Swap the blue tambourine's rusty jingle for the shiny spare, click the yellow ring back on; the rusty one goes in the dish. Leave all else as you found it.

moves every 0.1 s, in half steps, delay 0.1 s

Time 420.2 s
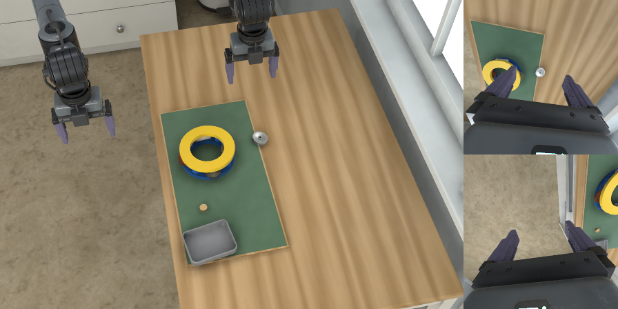C554 R419765462500600500598500519094e385712546 L511768509500600500598500519094e493723597

hold
B501499503
B505496510
B510492520
B515488530
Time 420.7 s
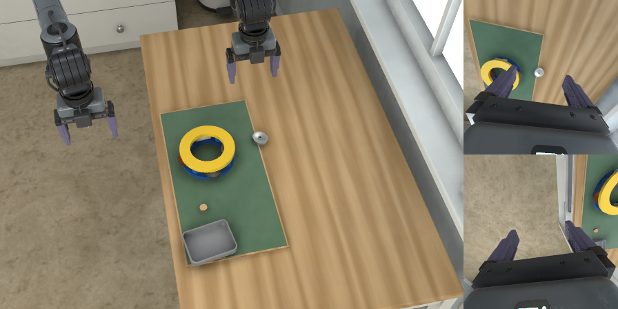C554 R421766461500600500598500521094e385712545 L512768509500600500598500521094e493723597

B519485539
B524482548
B528480555
B531477562
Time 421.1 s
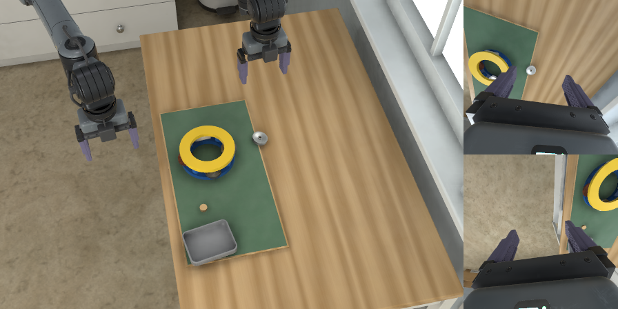C554 R435766450500600500594500534094e388712531 L519768510500600500594500534094e489723595

B534475568
B536474572
B538473575
B539472578
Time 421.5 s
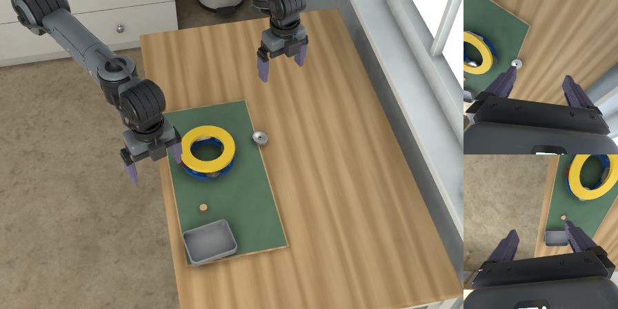C554 R462765438500600500585500553094e398712508 L531768515500600500585500553094e483723591

B540472578
B539472577
B538472576
B537474573
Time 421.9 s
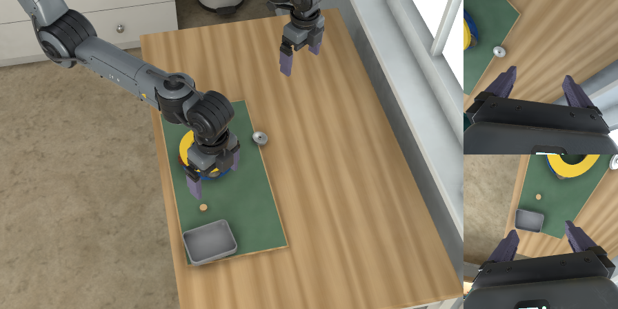C554 R494765431500600500570500572094e415712483 L543768522500600500570500572094e478723585

B534475568
B531477562
B528479556
B524482549
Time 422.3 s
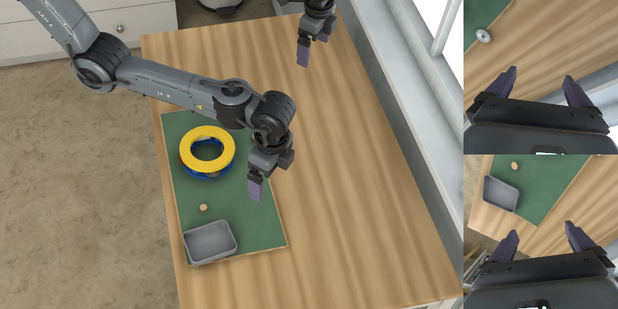C554 R522765431500600500553500585094e435712466 L551768531500600500553500584094e474723579

B520485541
B515488531
B510492521
B506496512
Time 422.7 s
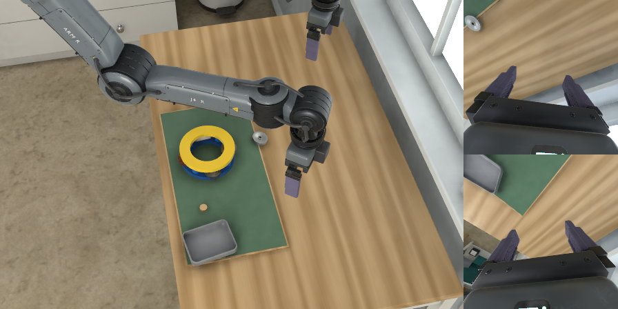C554 R537765434500600500543500590094e449712458 L555768536500600500543500590094e473723575

hold
hold
hold
hold
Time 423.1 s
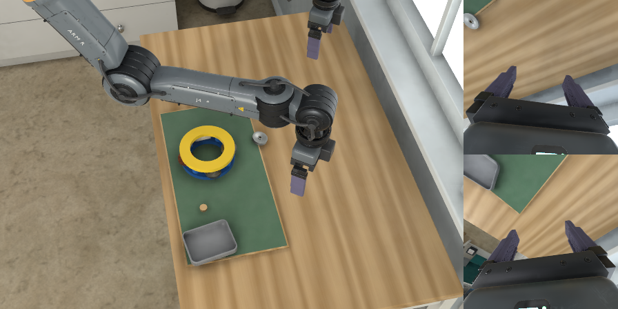C554 R539765435500600500542500591094e451712457 L555768537500600500542500591094e473723574

hold
R492502506499500498460 L492502494500504500460
R480506514497500497460 L479506484500510500460
R464512525498502494460 L462510469500518500460
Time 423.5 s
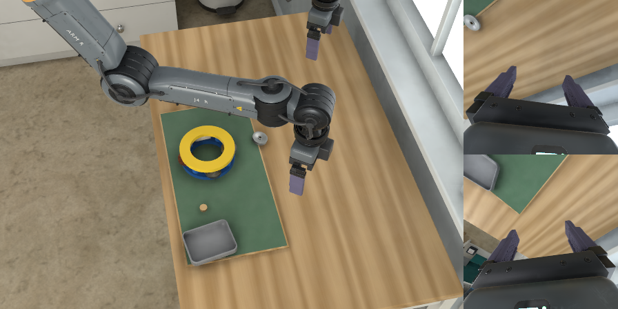C554 R538766436501600499542500591094e450712457 L554768536500600500544500590094e473723574

R450516536496502493460 L450512458500526500500
R438518544495502491460 L438516450500532500460
R430520550495502488463 L433518447500534500473
R427522553495502488500 L431518445500536500500
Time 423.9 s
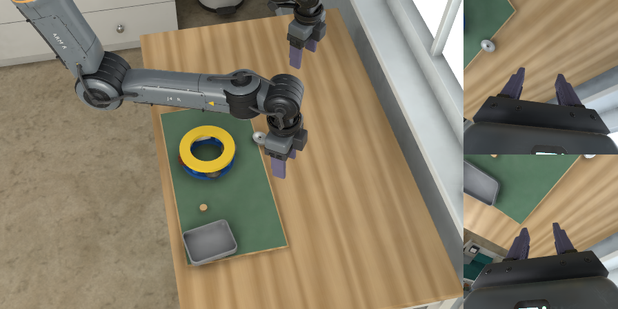C554 R524770446509600496544500590034e429721462 L540772525500600500565500576054e465724576

R428522551494502489500 L433518444498536501500
R430522550494500489500 L432518442498534501500
R430522550497502490500 L432516442500534500500
R428522551497502490500 L431518445500536500500
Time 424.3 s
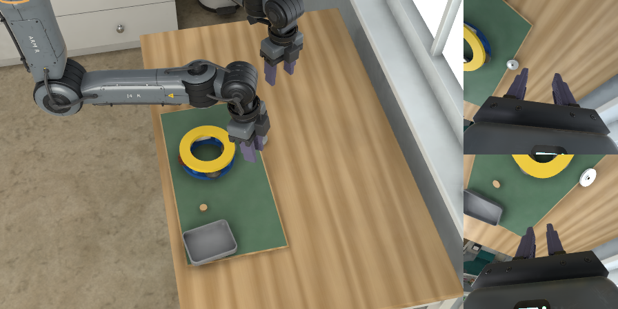C554 R510774456516598492544500590026e413724461 L527775513500600500581500559050e462724576

R428520551494502489500 L434518445498536501500
R430520550494502489500 L433518444498536501500
R431520549495502488500 L432516442500534500500
R431520552495502488500 L434516445500534500500
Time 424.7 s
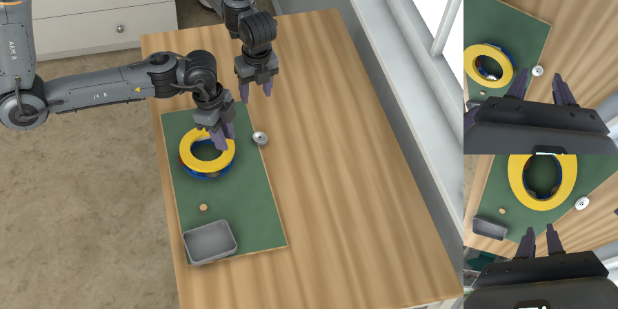C554 R494778467524596487546500589026e396721450 L512779501500600500594500534050e461724576

R431520552494500489500 L437518449500534500500
R433522550494500489500e536478431 L441518448498534501500
R433524550495502491500e542494473 L442518449498532501500
R428528551495502491500e539508507 L442520455500534500500
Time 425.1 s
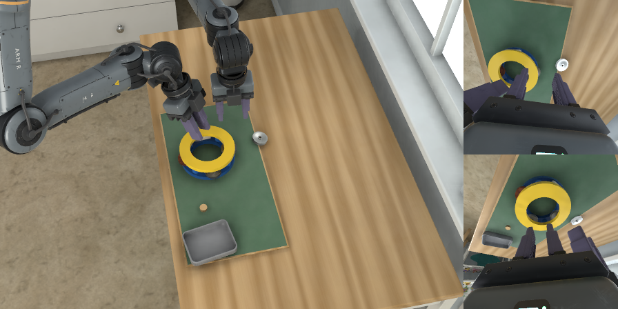C554 R479783478533593483547500588026e398715431 L498783489500600500600500509050e463724573

R432532546493502488500e529516528 L446524457500534500500
R442534540493502488500e513518538 L453526461500534503500
R456534531494502489500e489516543 L460528468498532501500
R474530519494502492500e475512539 L474524478500526500500
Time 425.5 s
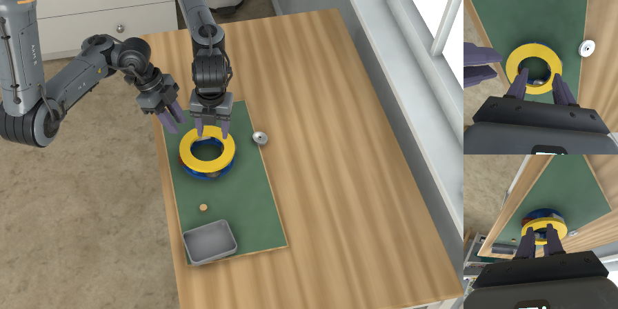C554 R465790487541589478548500588026e404717435 L486789480500600500598500482050e464723567

R486522509496502495500e478506526 L487518490500518500500
R497514503e486504511 L495512494498510501500
R498508501499500498500 L499508498500506500500
R500502500 L500502500500502500500
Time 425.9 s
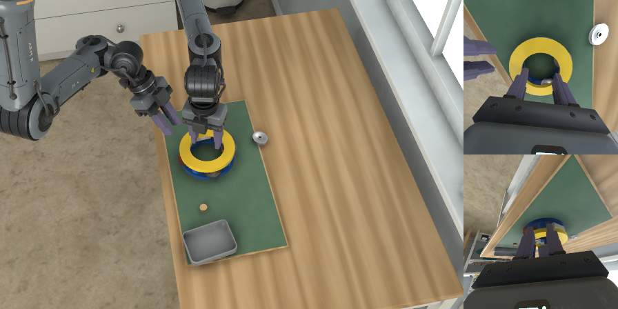C554 R462795489543587475549500587026e399719441 L483793477500600500595500470050e466723564

hold
hold
R502504499 L500508500
R503510497 L500518500
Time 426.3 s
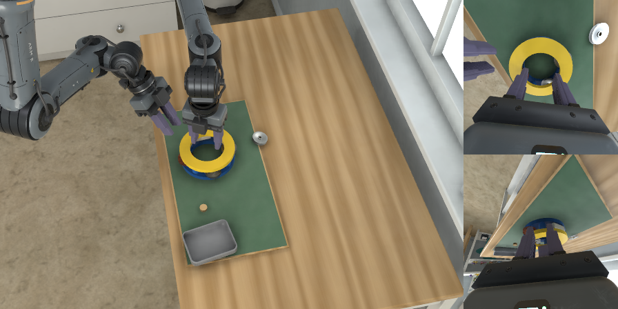C554 R462795489544586475549500587026e399719441 L483793478500600500595500470050e466723564

R506518498 L502526499
R507524496 L502532499
R507528496 L500530500
R507530496 L498520501499500498540
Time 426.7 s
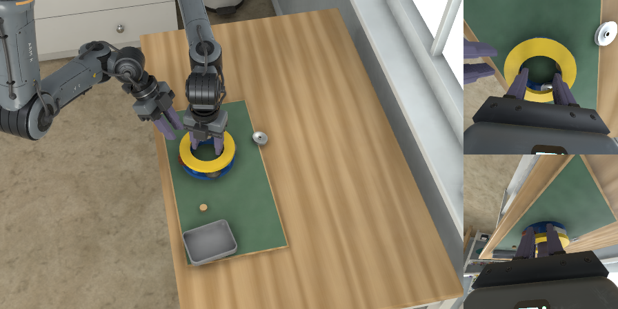C554 R464799489544586475549500587026e399719441 L484800478500600500595500470050e468722563

R507528496503502500500 L500510500499500498540
R509524495 L500504500500500500540
R511518494 L502500499500500500537
R511510494
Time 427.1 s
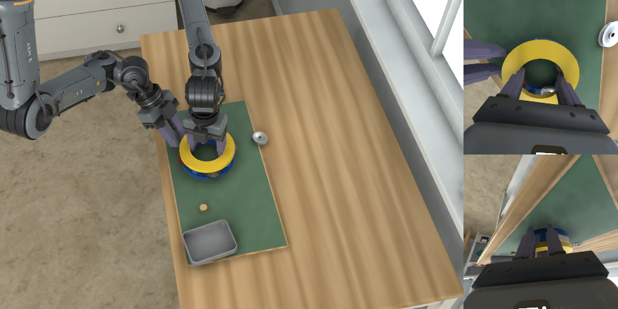C554 R466805488543587475550500587026e399720442 L483802478500600500595500470064e469722563

R509504495 L500498500
R507502496
L499494498
R502500499 L500490500
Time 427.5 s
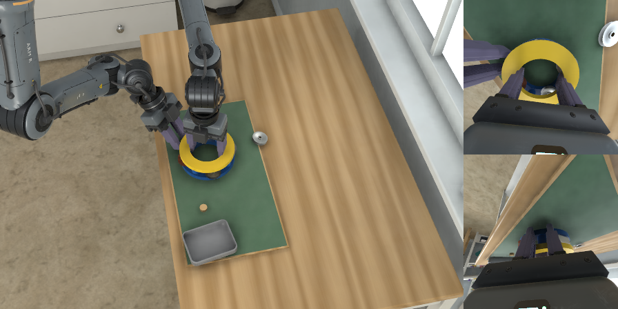C554 R467806487543587475550500587026e399720442 L483801478501600500595499470065e469722563

L500486500
L500482500500500503503
L500480500
L500478500500500500500
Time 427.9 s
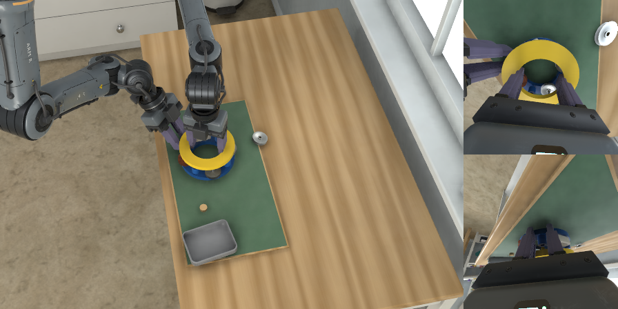C554 R468806487543587475550500587026e399720442 L484798477500600500595500470066e468722564

L498484501
hold
L500500500
hold
hold
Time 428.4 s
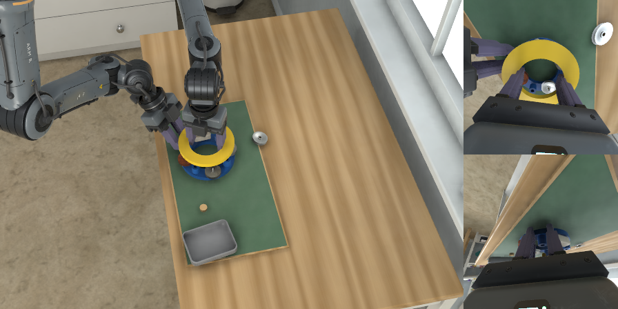C554 R467806487543587476550500587026e399720442 L483795478500600500595500470064e467723564

hold
R498488501 L505494509
R494474502500500500528e508496491 L510486525
R491458502501502504500 L520480549
R492452499504506507500 L528478568
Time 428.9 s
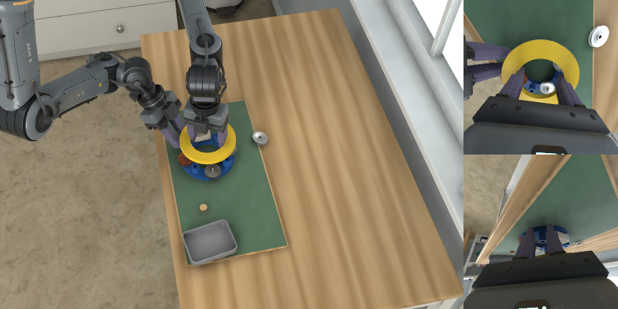C554 R467803487543587476550499587026e399719441 L484794480500600500595500470064e466723567

R498464491509512514500 L529486585
R502480480512518521500 L525496596
R507490474516522523500 L518500600
R511496475518522522500 L506500601
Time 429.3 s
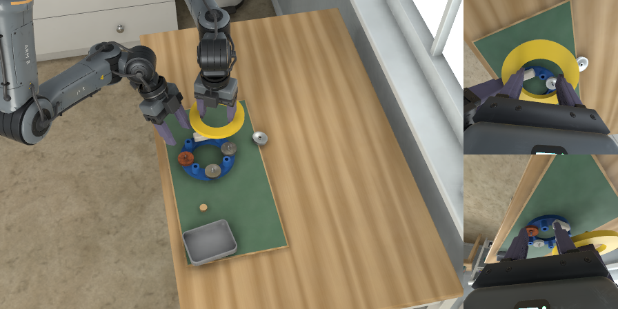C554 R466795485532592478557500582054e398718437 L490791498500600499595500470064e460724582

R510500474518522522500 L494502603
R510500474519522520500 L488502601
R510500471519520520500 L485500595
R510502471518520519500 L484500584
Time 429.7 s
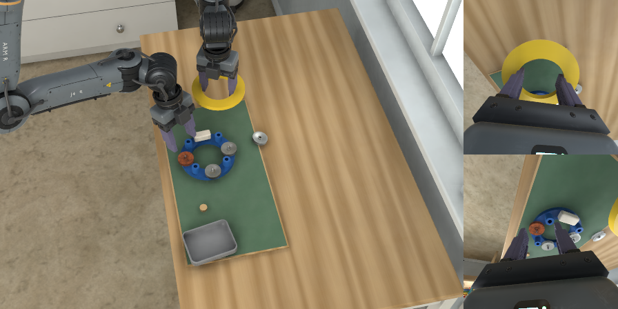C554 R469795478510599489572500570054e383719454 L489791523500600499595500470064e449720604

R509506477516518513500 L487500560
R504508483509512508500 L492500535
R501508489504506505500 L496500514
hold
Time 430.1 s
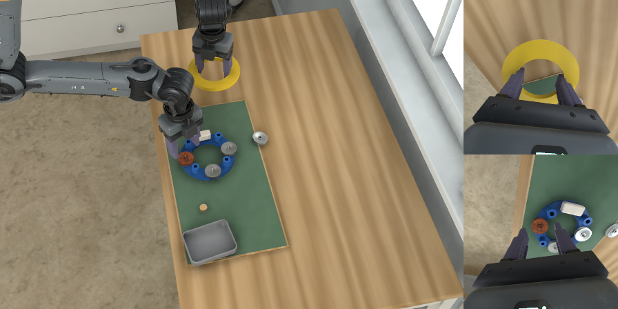C554 R470796475501600499579500562054e382720467 L487791535500600499595500470064e445717611

R502502499
R500502500500500500500
hold
hold
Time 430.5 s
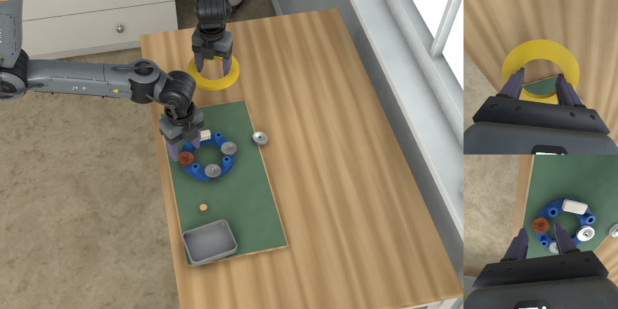C554 R470797474500600500579500561054e383720469 L487791535500600500595500470064e445716611

R503508500
R502516499
R502526499502500499500
R500532500
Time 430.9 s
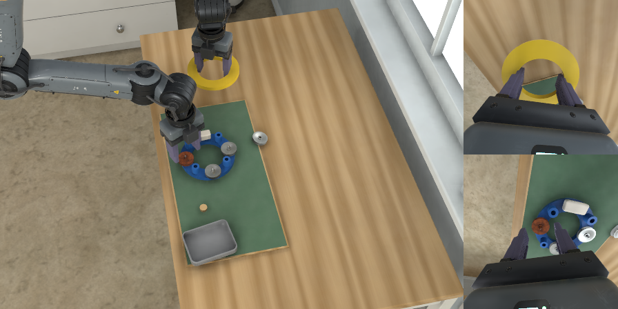C554 R470799474500600500579500561054e384720469 L487791535500600500595500470064e445716611

R500526500
R502518499
hold
R500502500
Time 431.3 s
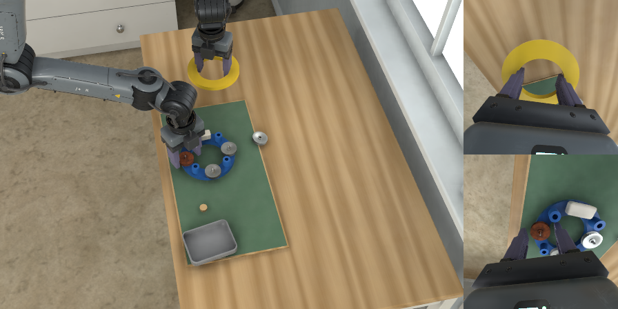C554 R470805474500600500579500561054e385721473 L487791535500600500595500470064e445716611

R500500500500500500479
hold
hold
hold
hold
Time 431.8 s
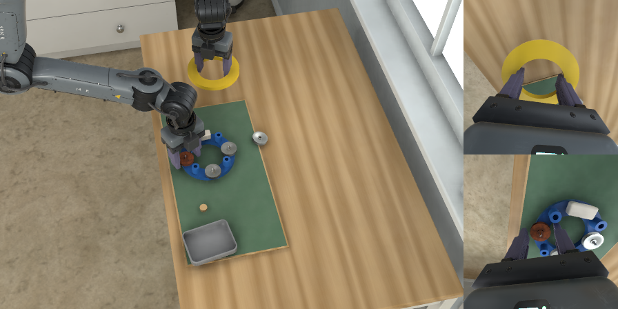C554 R470805474500600500579500561039e385721473 L487791535500600500595500470064e445716611

hold
hold
R500500500500500500492
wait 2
R500490500
R500478500
R499468498
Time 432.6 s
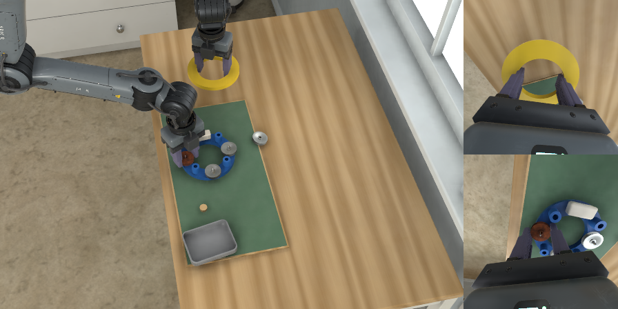C554 R470804474500600500579500561038e385721473 L487791535500600500595500470064e445716611

R501462494
R508462472500494500500
R515468446500488500500
R520480421498484501500
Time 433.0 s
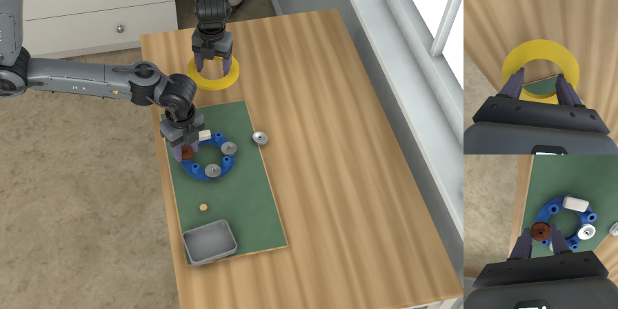C554 R471796471500600500578500562038e383720470 L487791535500600500595500470064e445716611

R524494410498480501500
R526500406500478500500
R523500406500478500500
R525498404499478498500
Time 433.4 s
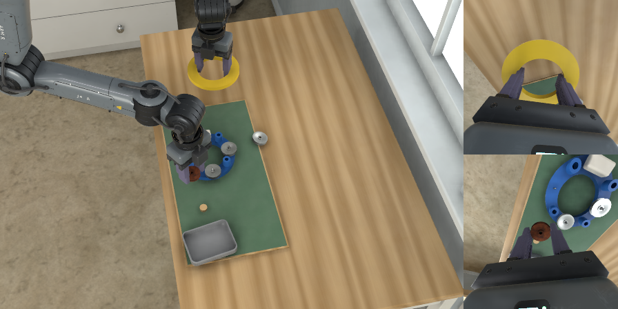C554 R476794452500600500568500573038e389722473 L487791535500600500595500470064e445716611

R525500402499478498500
R525500404500480500500
R524500407498480501500
R522506417498480501500
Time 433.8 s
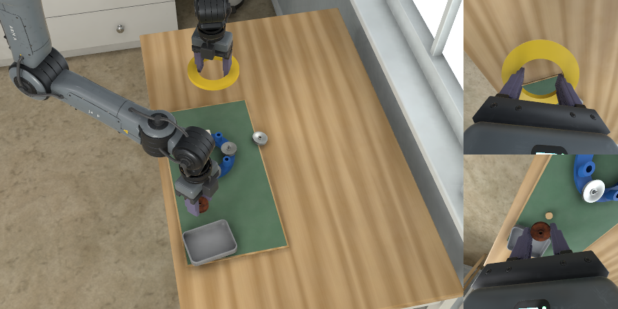C554 R481794431500600500555500584038e402724471 L487791535500600500595500470064e445716611

R517516429500484500500
R511522457500490500500 L498500501
R506522482
R501514494
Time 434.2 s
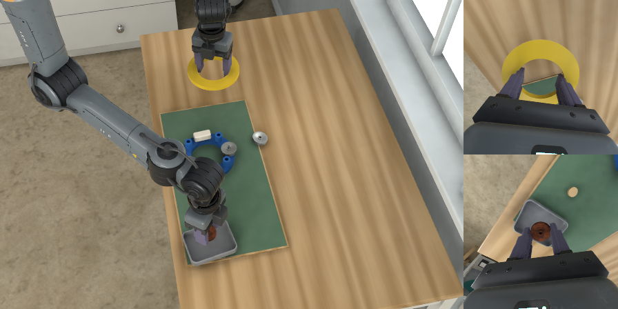C554 R485797416500600500544500590038e411724464 L487791535500600500595500470064e445716611

R499504498
hold
hold
R501508502
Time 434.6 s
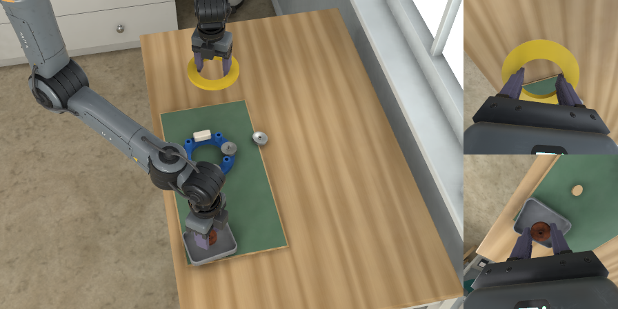C554 R486799415500600500544500590038e411724463 L487791535500600500595500470064e445716611

R503518500
R503528500
R503532500
R503528500
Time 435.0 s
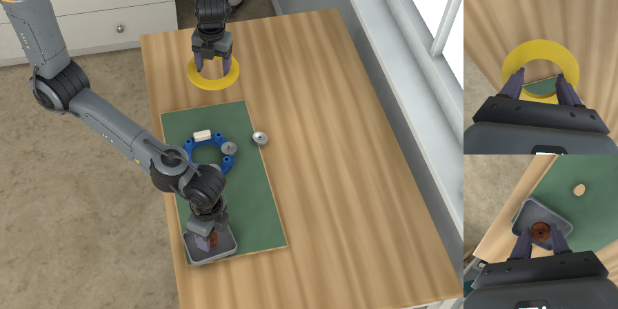C554 R486802415500600500544500590038e412724462 L487791535500600500595500470064e445716611

R503518500500500497510
R500508500500500497508
R498502501500500500500
hold
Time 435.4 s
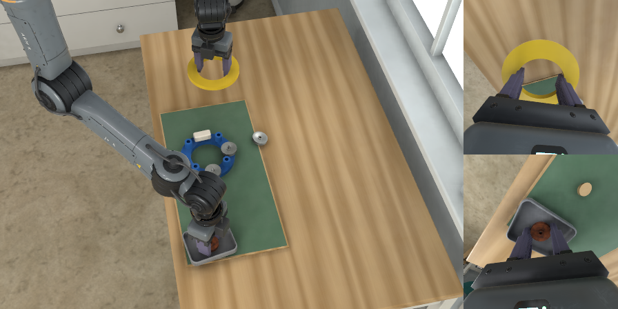C554 R486807415501600500544500590038e413724461 L487791535500600500595500470064e445716611

R500500500
hold
hold
hold
R500486500
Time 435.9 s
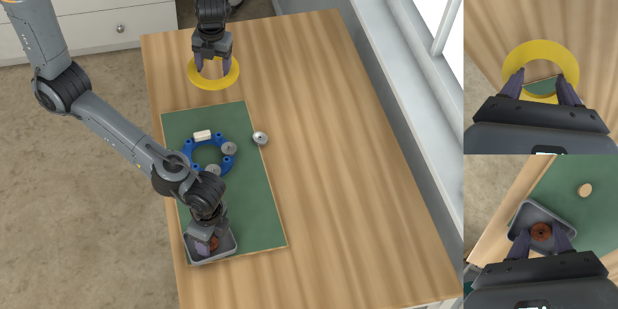C554 R486807415500600500544500590046e413724461 L487791535500600500595500470064e445716611

R500474500
R502482499e492500491
Re492498475
Re494498471
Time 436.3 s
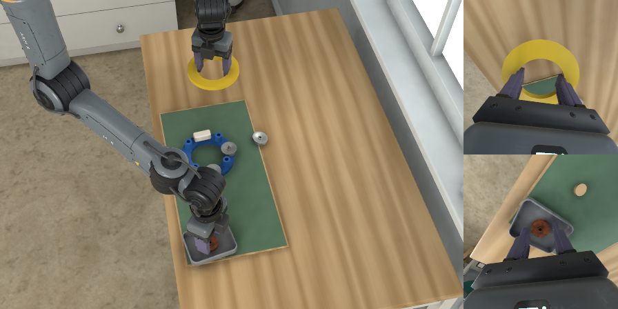C554 R486803415500600500544500590046e411723459 L487791535500600500595500470064e445716611

R500498500e497496471
Re497496468
Re499494467
Re501494463
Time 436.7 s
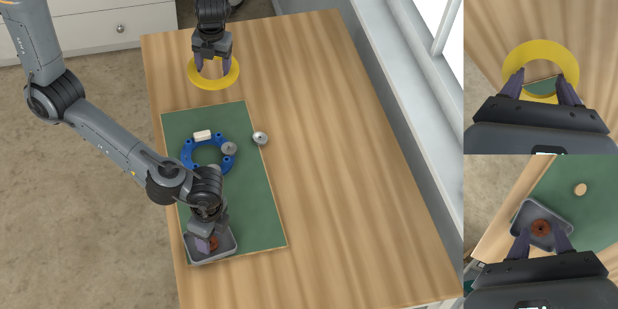C554 R486803415500600499544500590046e410723452 L487791535500600500595500470064e445716611

Re502492459
R503490503501500502506e503492469
R506458513501498502500e512500508
R513440531501494502500
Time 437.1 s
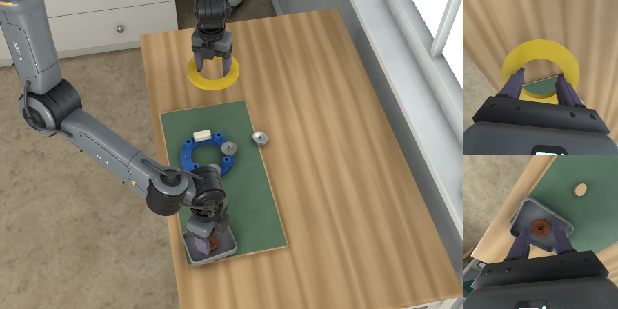C554 R486802415500600500544500590046e411721446 L486791535500600500595500470064e445716611

R525462562502490506500
R537488586502484509500
R543498596501482507500
R542498598501484507500
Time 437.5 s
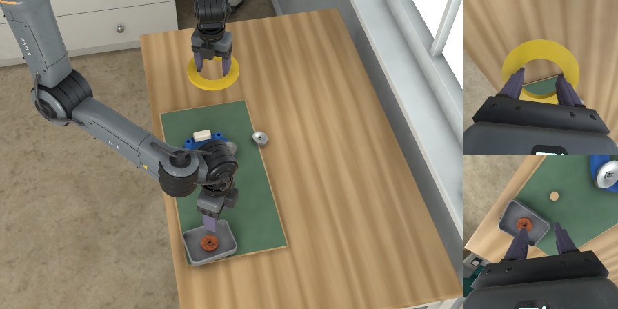C554 R492794428497600500537501593052e416723455 L487791535500600500595500470064e445716611

R542500598502484509500
R545500598502484509500
R543500596501484507500
R541500596501482507500
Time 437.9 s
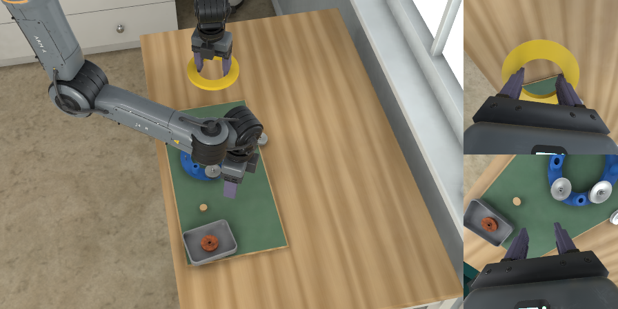C554 R501794450490600500525502597052e424722459 L487791535500600500595500470064e445716611

R541500596501482507500
R543500596501484507500
R543500596501484507500
R541500593499484506500
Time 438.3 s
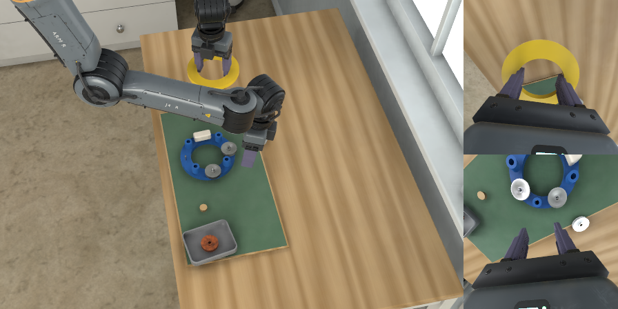C554 R510794471484599498512503599052e435719464 L487791535500600500595500470064e445716611

R536506587499484506500
R529512572499486506500e566466520
R516518541500492503500
R504522517
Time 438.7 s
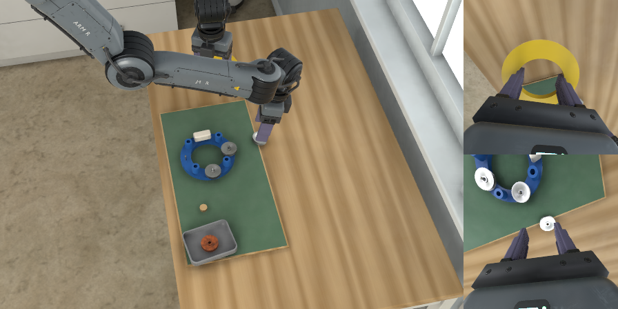C554 R518795490480598495500505600052e450713470 L487791535500600500595500470064e445716611

R497518505
R500508503
hold
hold
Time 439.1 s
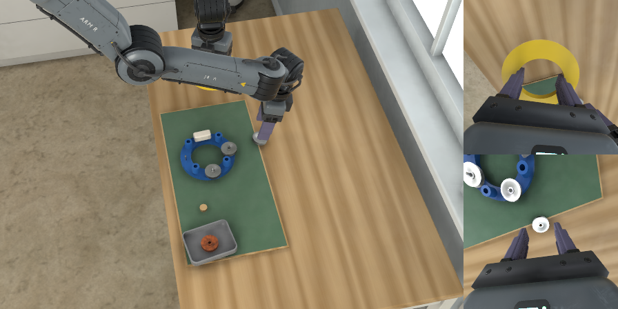C554 R518799493480598495499505600052e453711470 L487791535500600500595500470064e445716611

hold
R499510498
R497522497
R496532498
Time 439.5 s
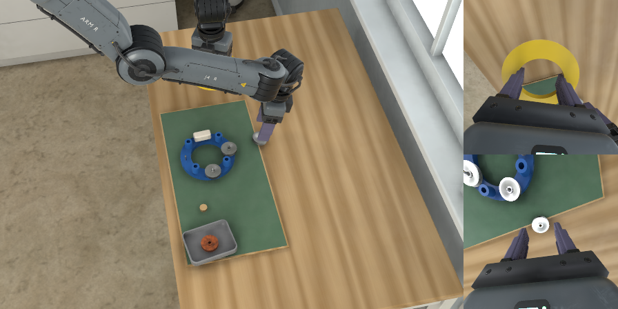C554 R518801492480598495499504600052e454711470 L487791535500600500595500470064e445716611

R493540498
R493534498
R496520498
R497510500
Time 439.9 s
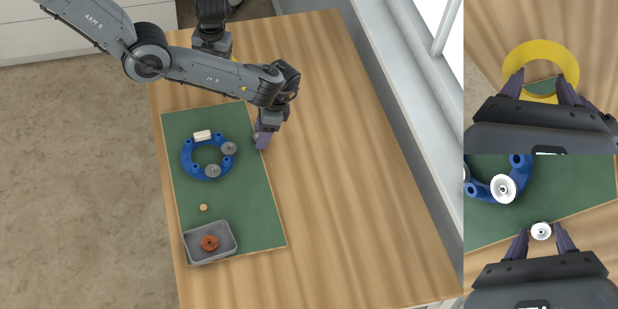C554 R517808492480598495499505600052e456709470 L487791535500600500595500470064e445716611

hold
R500500500
R500500500500500500480
hold
R500500500
hold
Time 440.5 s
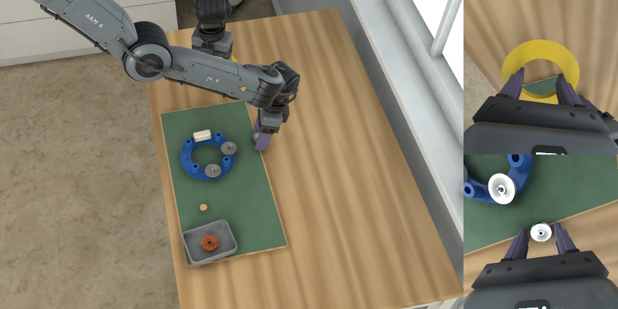C554 R517809492480598495499504600052e457709471 L487791535500600500595500470064e445716611

hold
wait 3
R500500500500500500492
hold
hold
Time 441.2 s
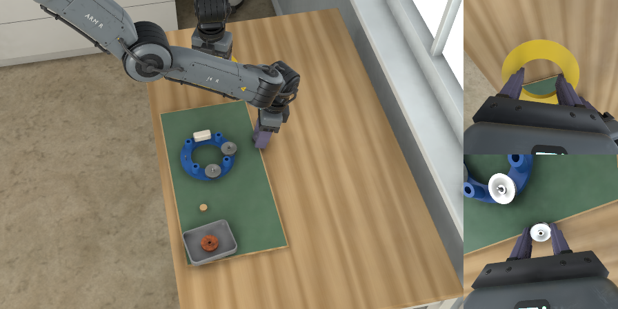C554 R517809492480598495499504600039e457709471 L487791535500600500595500470064e445716611

R501486502
R505470503500502500500
R504450502502512499500
R497436500502522496500
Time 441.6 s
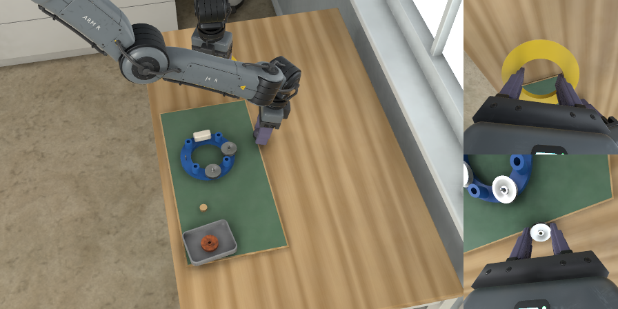C554 R518802492481598497503504600039e453711470 L487791535500600500595500470064e445716611

R477446491501528494500e433536501
R455466483501534494500e420538504
R437486474499536493500
R427496472499536493500
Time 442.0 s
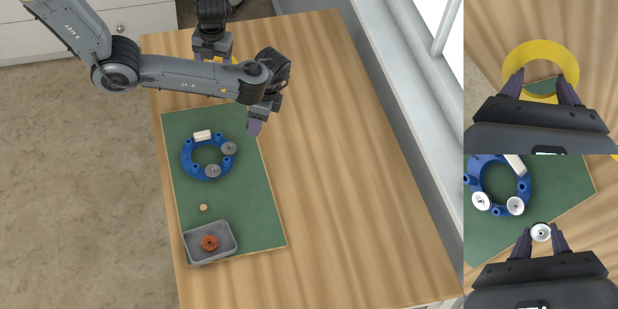C554 R511794490485599501524502597039e440718470 L487791535500600500595500470064e445716611

R425500472498536494500
R425502472498536494500
R425502472496536493500
R425502472496534493500
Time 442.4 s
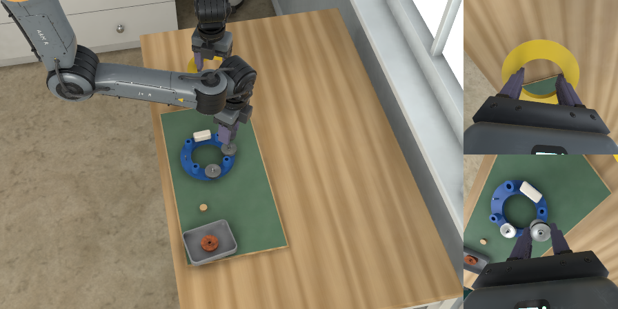C554 R495793483491600503550502587039e418723470 L487791535500600500595500470064e445716611

R425502472498534494500
R426502470498534494500
R433504472495532494500
R441510476495528494500
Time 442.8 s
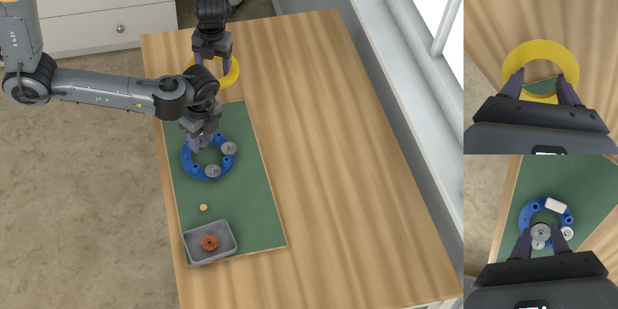C554 R476794476498600502573501569039e392722465 L486791535500600500595500470064e445716611

R459516485497520497500
R478520492499510498500
R492516496
R497508497500502500500
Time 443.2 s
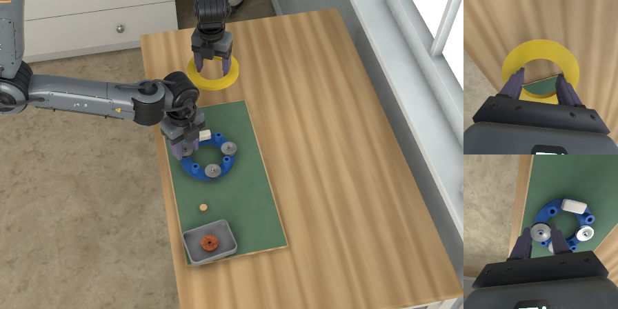C554 R470797474500600500579500561039e386721460 L487791535500600500595500470064e445716611

R500504500
hold
hold
hold
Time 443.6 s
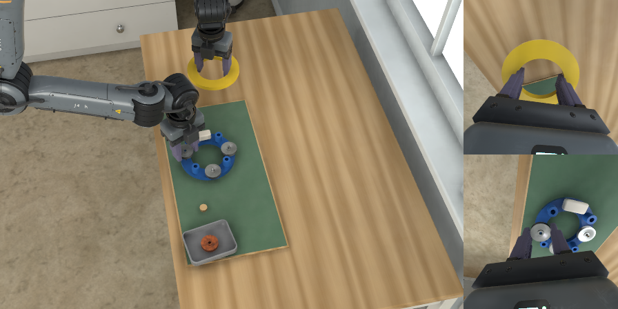C554 R470798474499600500579500561039e386721459 L487791535500600500595500470064e445716611

R499506498
R499514498
R500516500
R501514502
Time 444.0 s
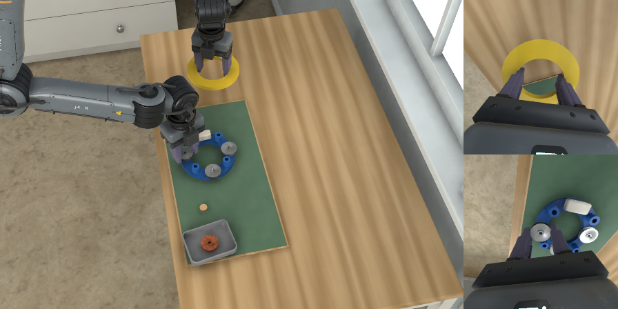C554 R470800473499600500579500561039e386721458 L487791535500600500595500470064e445716611

R500516500
R500516500500500497500
R500516500
R500516500500500500510
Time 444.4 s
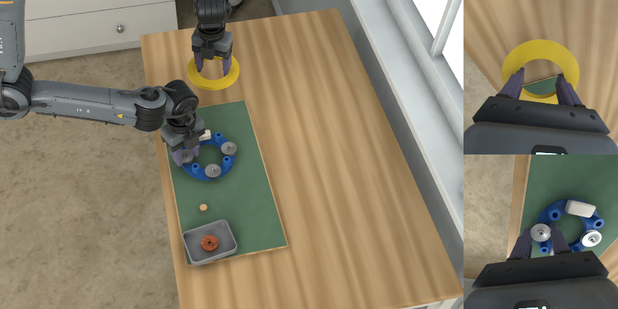C554 R470804473500600500579500561039e387721456 L487791535500600500595500470064e445716611

hold
R498502501
Re504498492
R500500500
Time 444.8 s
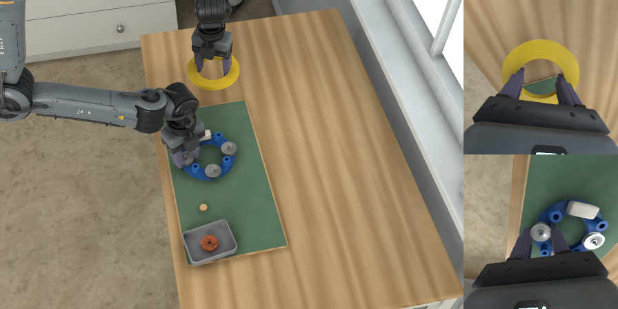C554 R470805474500600500579500561043e388721455 L487791535500600500595500470064e445716611

hold
hold
hold
hold
R500490500 L500500487
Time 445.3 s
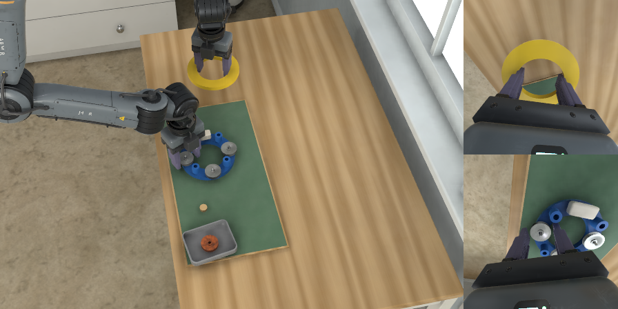C554 R470805473500600500579500561049e389720454 L487791535500600500595500470064e445716611

R500476500500500500540 L499500470
R499456496500500500540 L498500444
R497442487500500500540 L494502424
R488446461498500501540 L493504407
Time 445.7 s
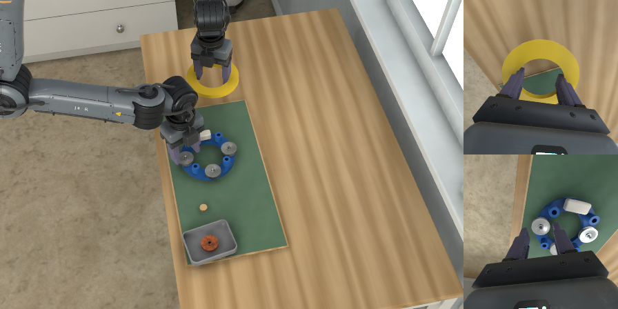C554 R470798473500600501579499561049e386720457 L486791526500600500595500470064e448718607

R478458433498500501540 L494504401
R474468418500500500531 L494502396500500500500
R474474418 L493502397
R476478424 L494502399
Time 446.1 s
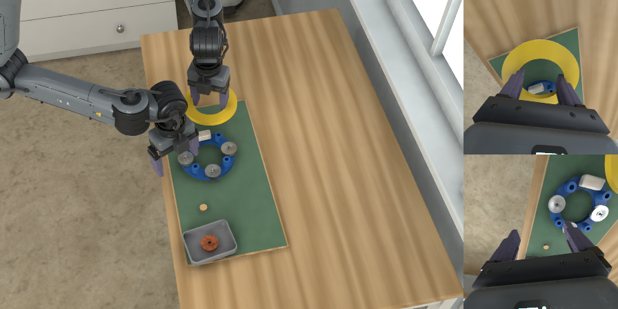C554 R465789458500600500579499561090e381719469 L485792504500600500595500470064e458723591

R479480434 L495502400
R485486453 L494508409500502500500
R491492471 L496514423
R497496487 L499520452
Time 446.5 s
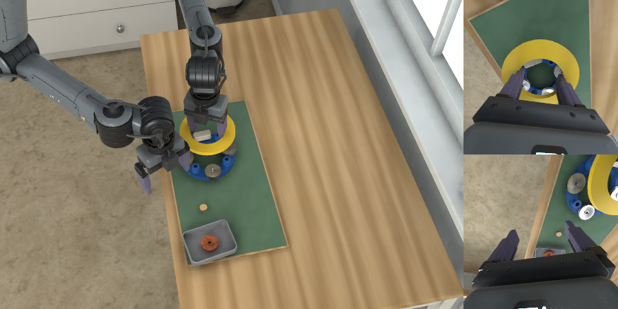C554 R461785446500600501579499561094e384719481 L484794483500600501595500469064e465723571

L499520477
L498516494
L499508498
L500502497
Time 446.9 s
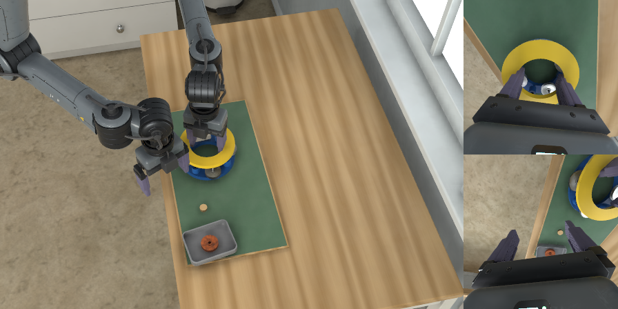C554 R461785445500600500579500561094e384719482 L483798478500600501595500469064e468722564

hold
L500500500
hold
L500502500500498500530
L500506500
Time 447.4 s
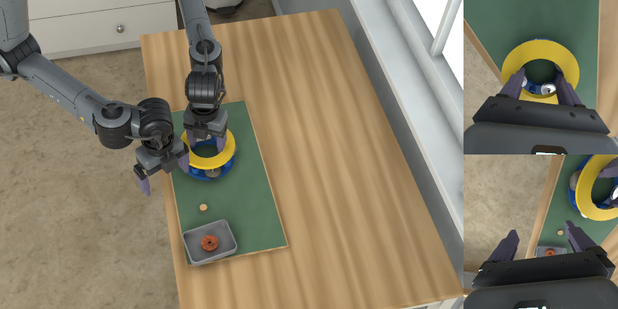C554 R461785445500600500579500561094e384719482 L484798478500600500595500470064e468722563

L500512500
L500516500
L500514500
L500516500
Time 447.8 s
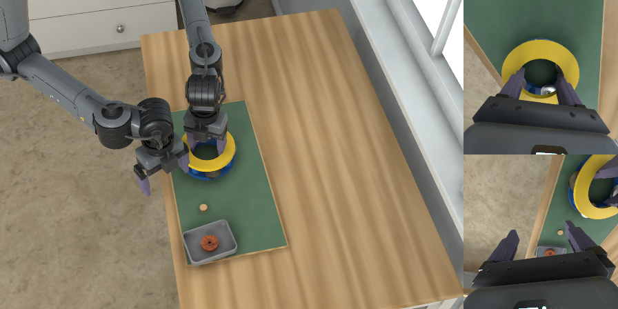C554 R461785445500600500579500561094e384719482 L484801478500600500595500470064e468722563

L500516500
L498522501
L500526503
R499500498 L500526503
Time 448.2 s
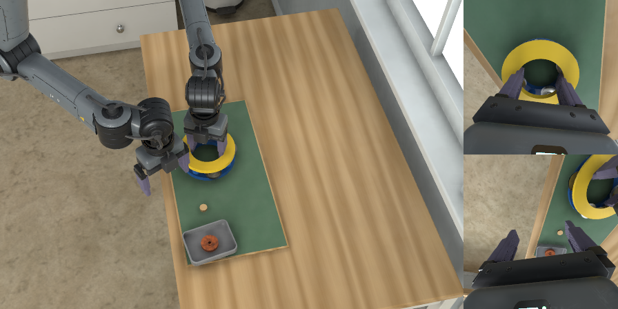C554 R461785445500600500579500561094e384719482 L484802477501600500595499470065e469722562

L500526503500500500503
L500520503
L500512503
L498506504
L500498503
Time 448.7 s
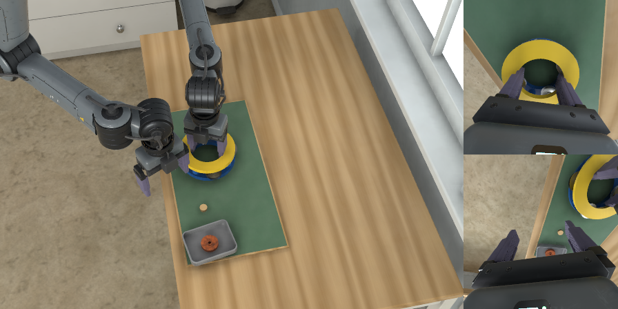C554 R461785444500600500579500561094e384719482 L484802477501600500595499470064e469722562

L500494503
L500492500
hold
L500496500
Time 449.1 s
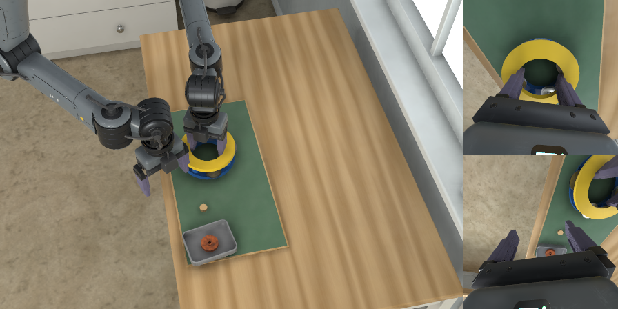C554 R461785445500600500579500561094e384719482 L484801478501600500595499470064e469722563

hold
hold
hold
L500502500
L500506500500500503500
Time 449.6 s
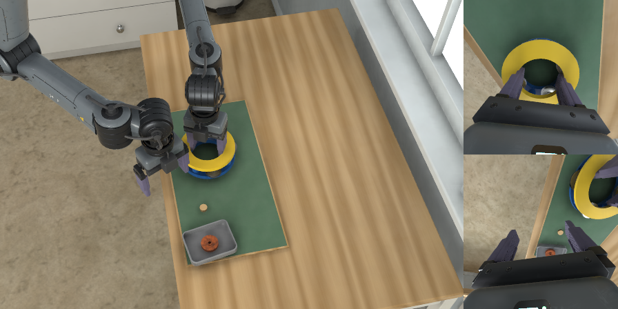C554 R461785445500600500579500561094e384719482 L484801478501600500595499470064e469722563

L499506498
L499504498
hold
L500504500
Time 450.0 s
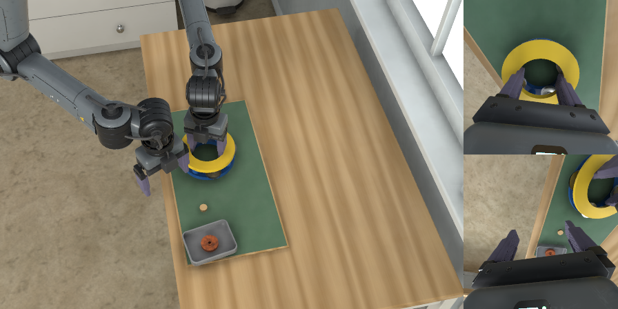C554 R461785445500600500579500561094e384719482 L483801478500600500595500470064e468722563

hold
L500502500500500500490
L500502500498500501490
L500502500500500503490
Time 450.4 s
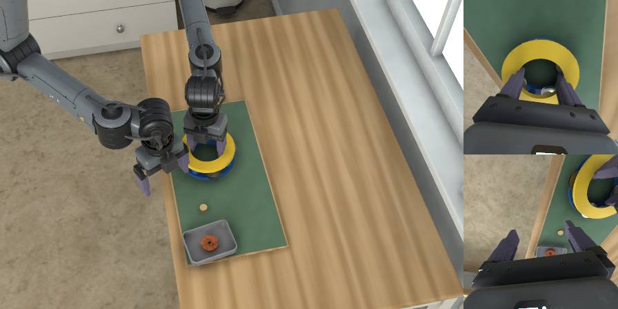C554 R461785445500600500579500561094e384719482 L483802477501600500595499470064e469722563

hold
hold
hold
L500498500
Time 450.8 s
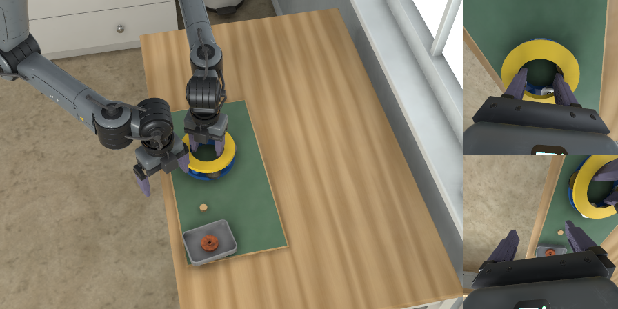C554 R461785445500600500579500561094e384719482 L483802478500600500595500470054e468722563

L500488500
L501474502500500500540
L501450507
L501432517
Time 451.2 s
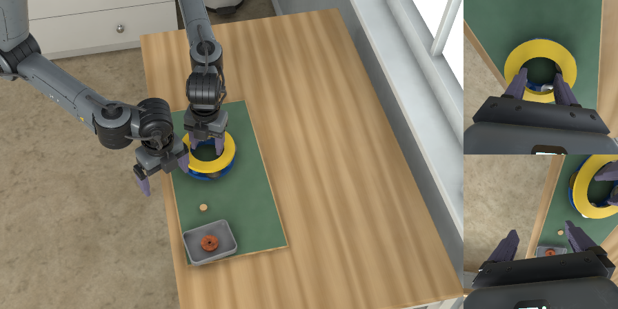C554 R461785445500600500579500561094e384719482 L484797478499600500595500470054e468722563

L501436546
L503448573
L505460584
L506468576
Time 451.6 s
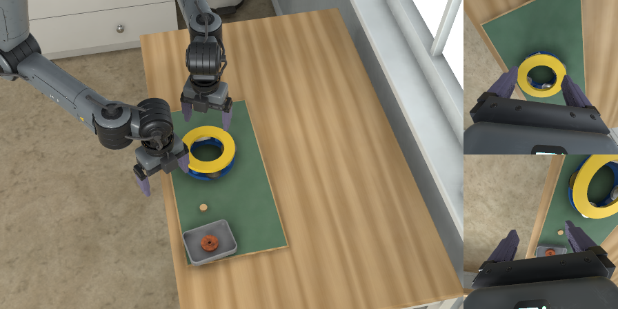C554 R461785445500600500579500561094e384719482 L484784489499600500595500470094e461724574

L503478554
L502486534
L500494516
hold
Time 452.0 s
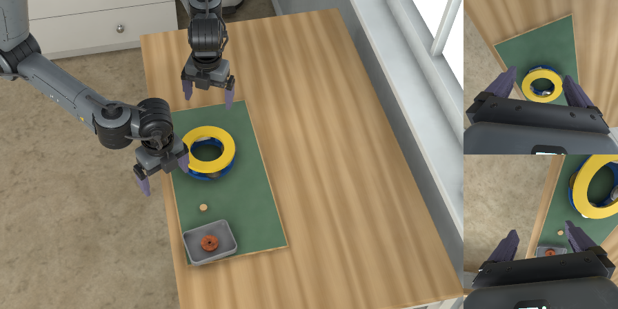C554 R461785445500600500579500561094e384719482 L485779500500600500596500470094e454724584

L500500500
hold
hold
hold
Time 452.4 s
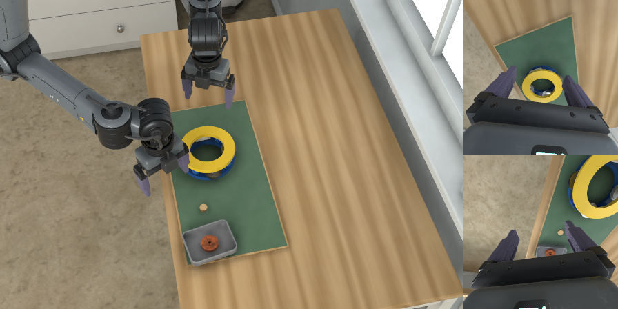C554 R461785445500600500579500561094e384719482 L485779500499600500595500470094e454724584

hold
hold
hold
hold
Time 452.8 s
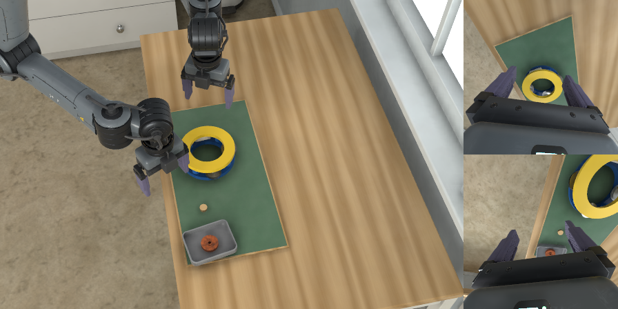C554 R461785445500600500579500561094e384719482 L485779500499600500595501470094e454724584

done
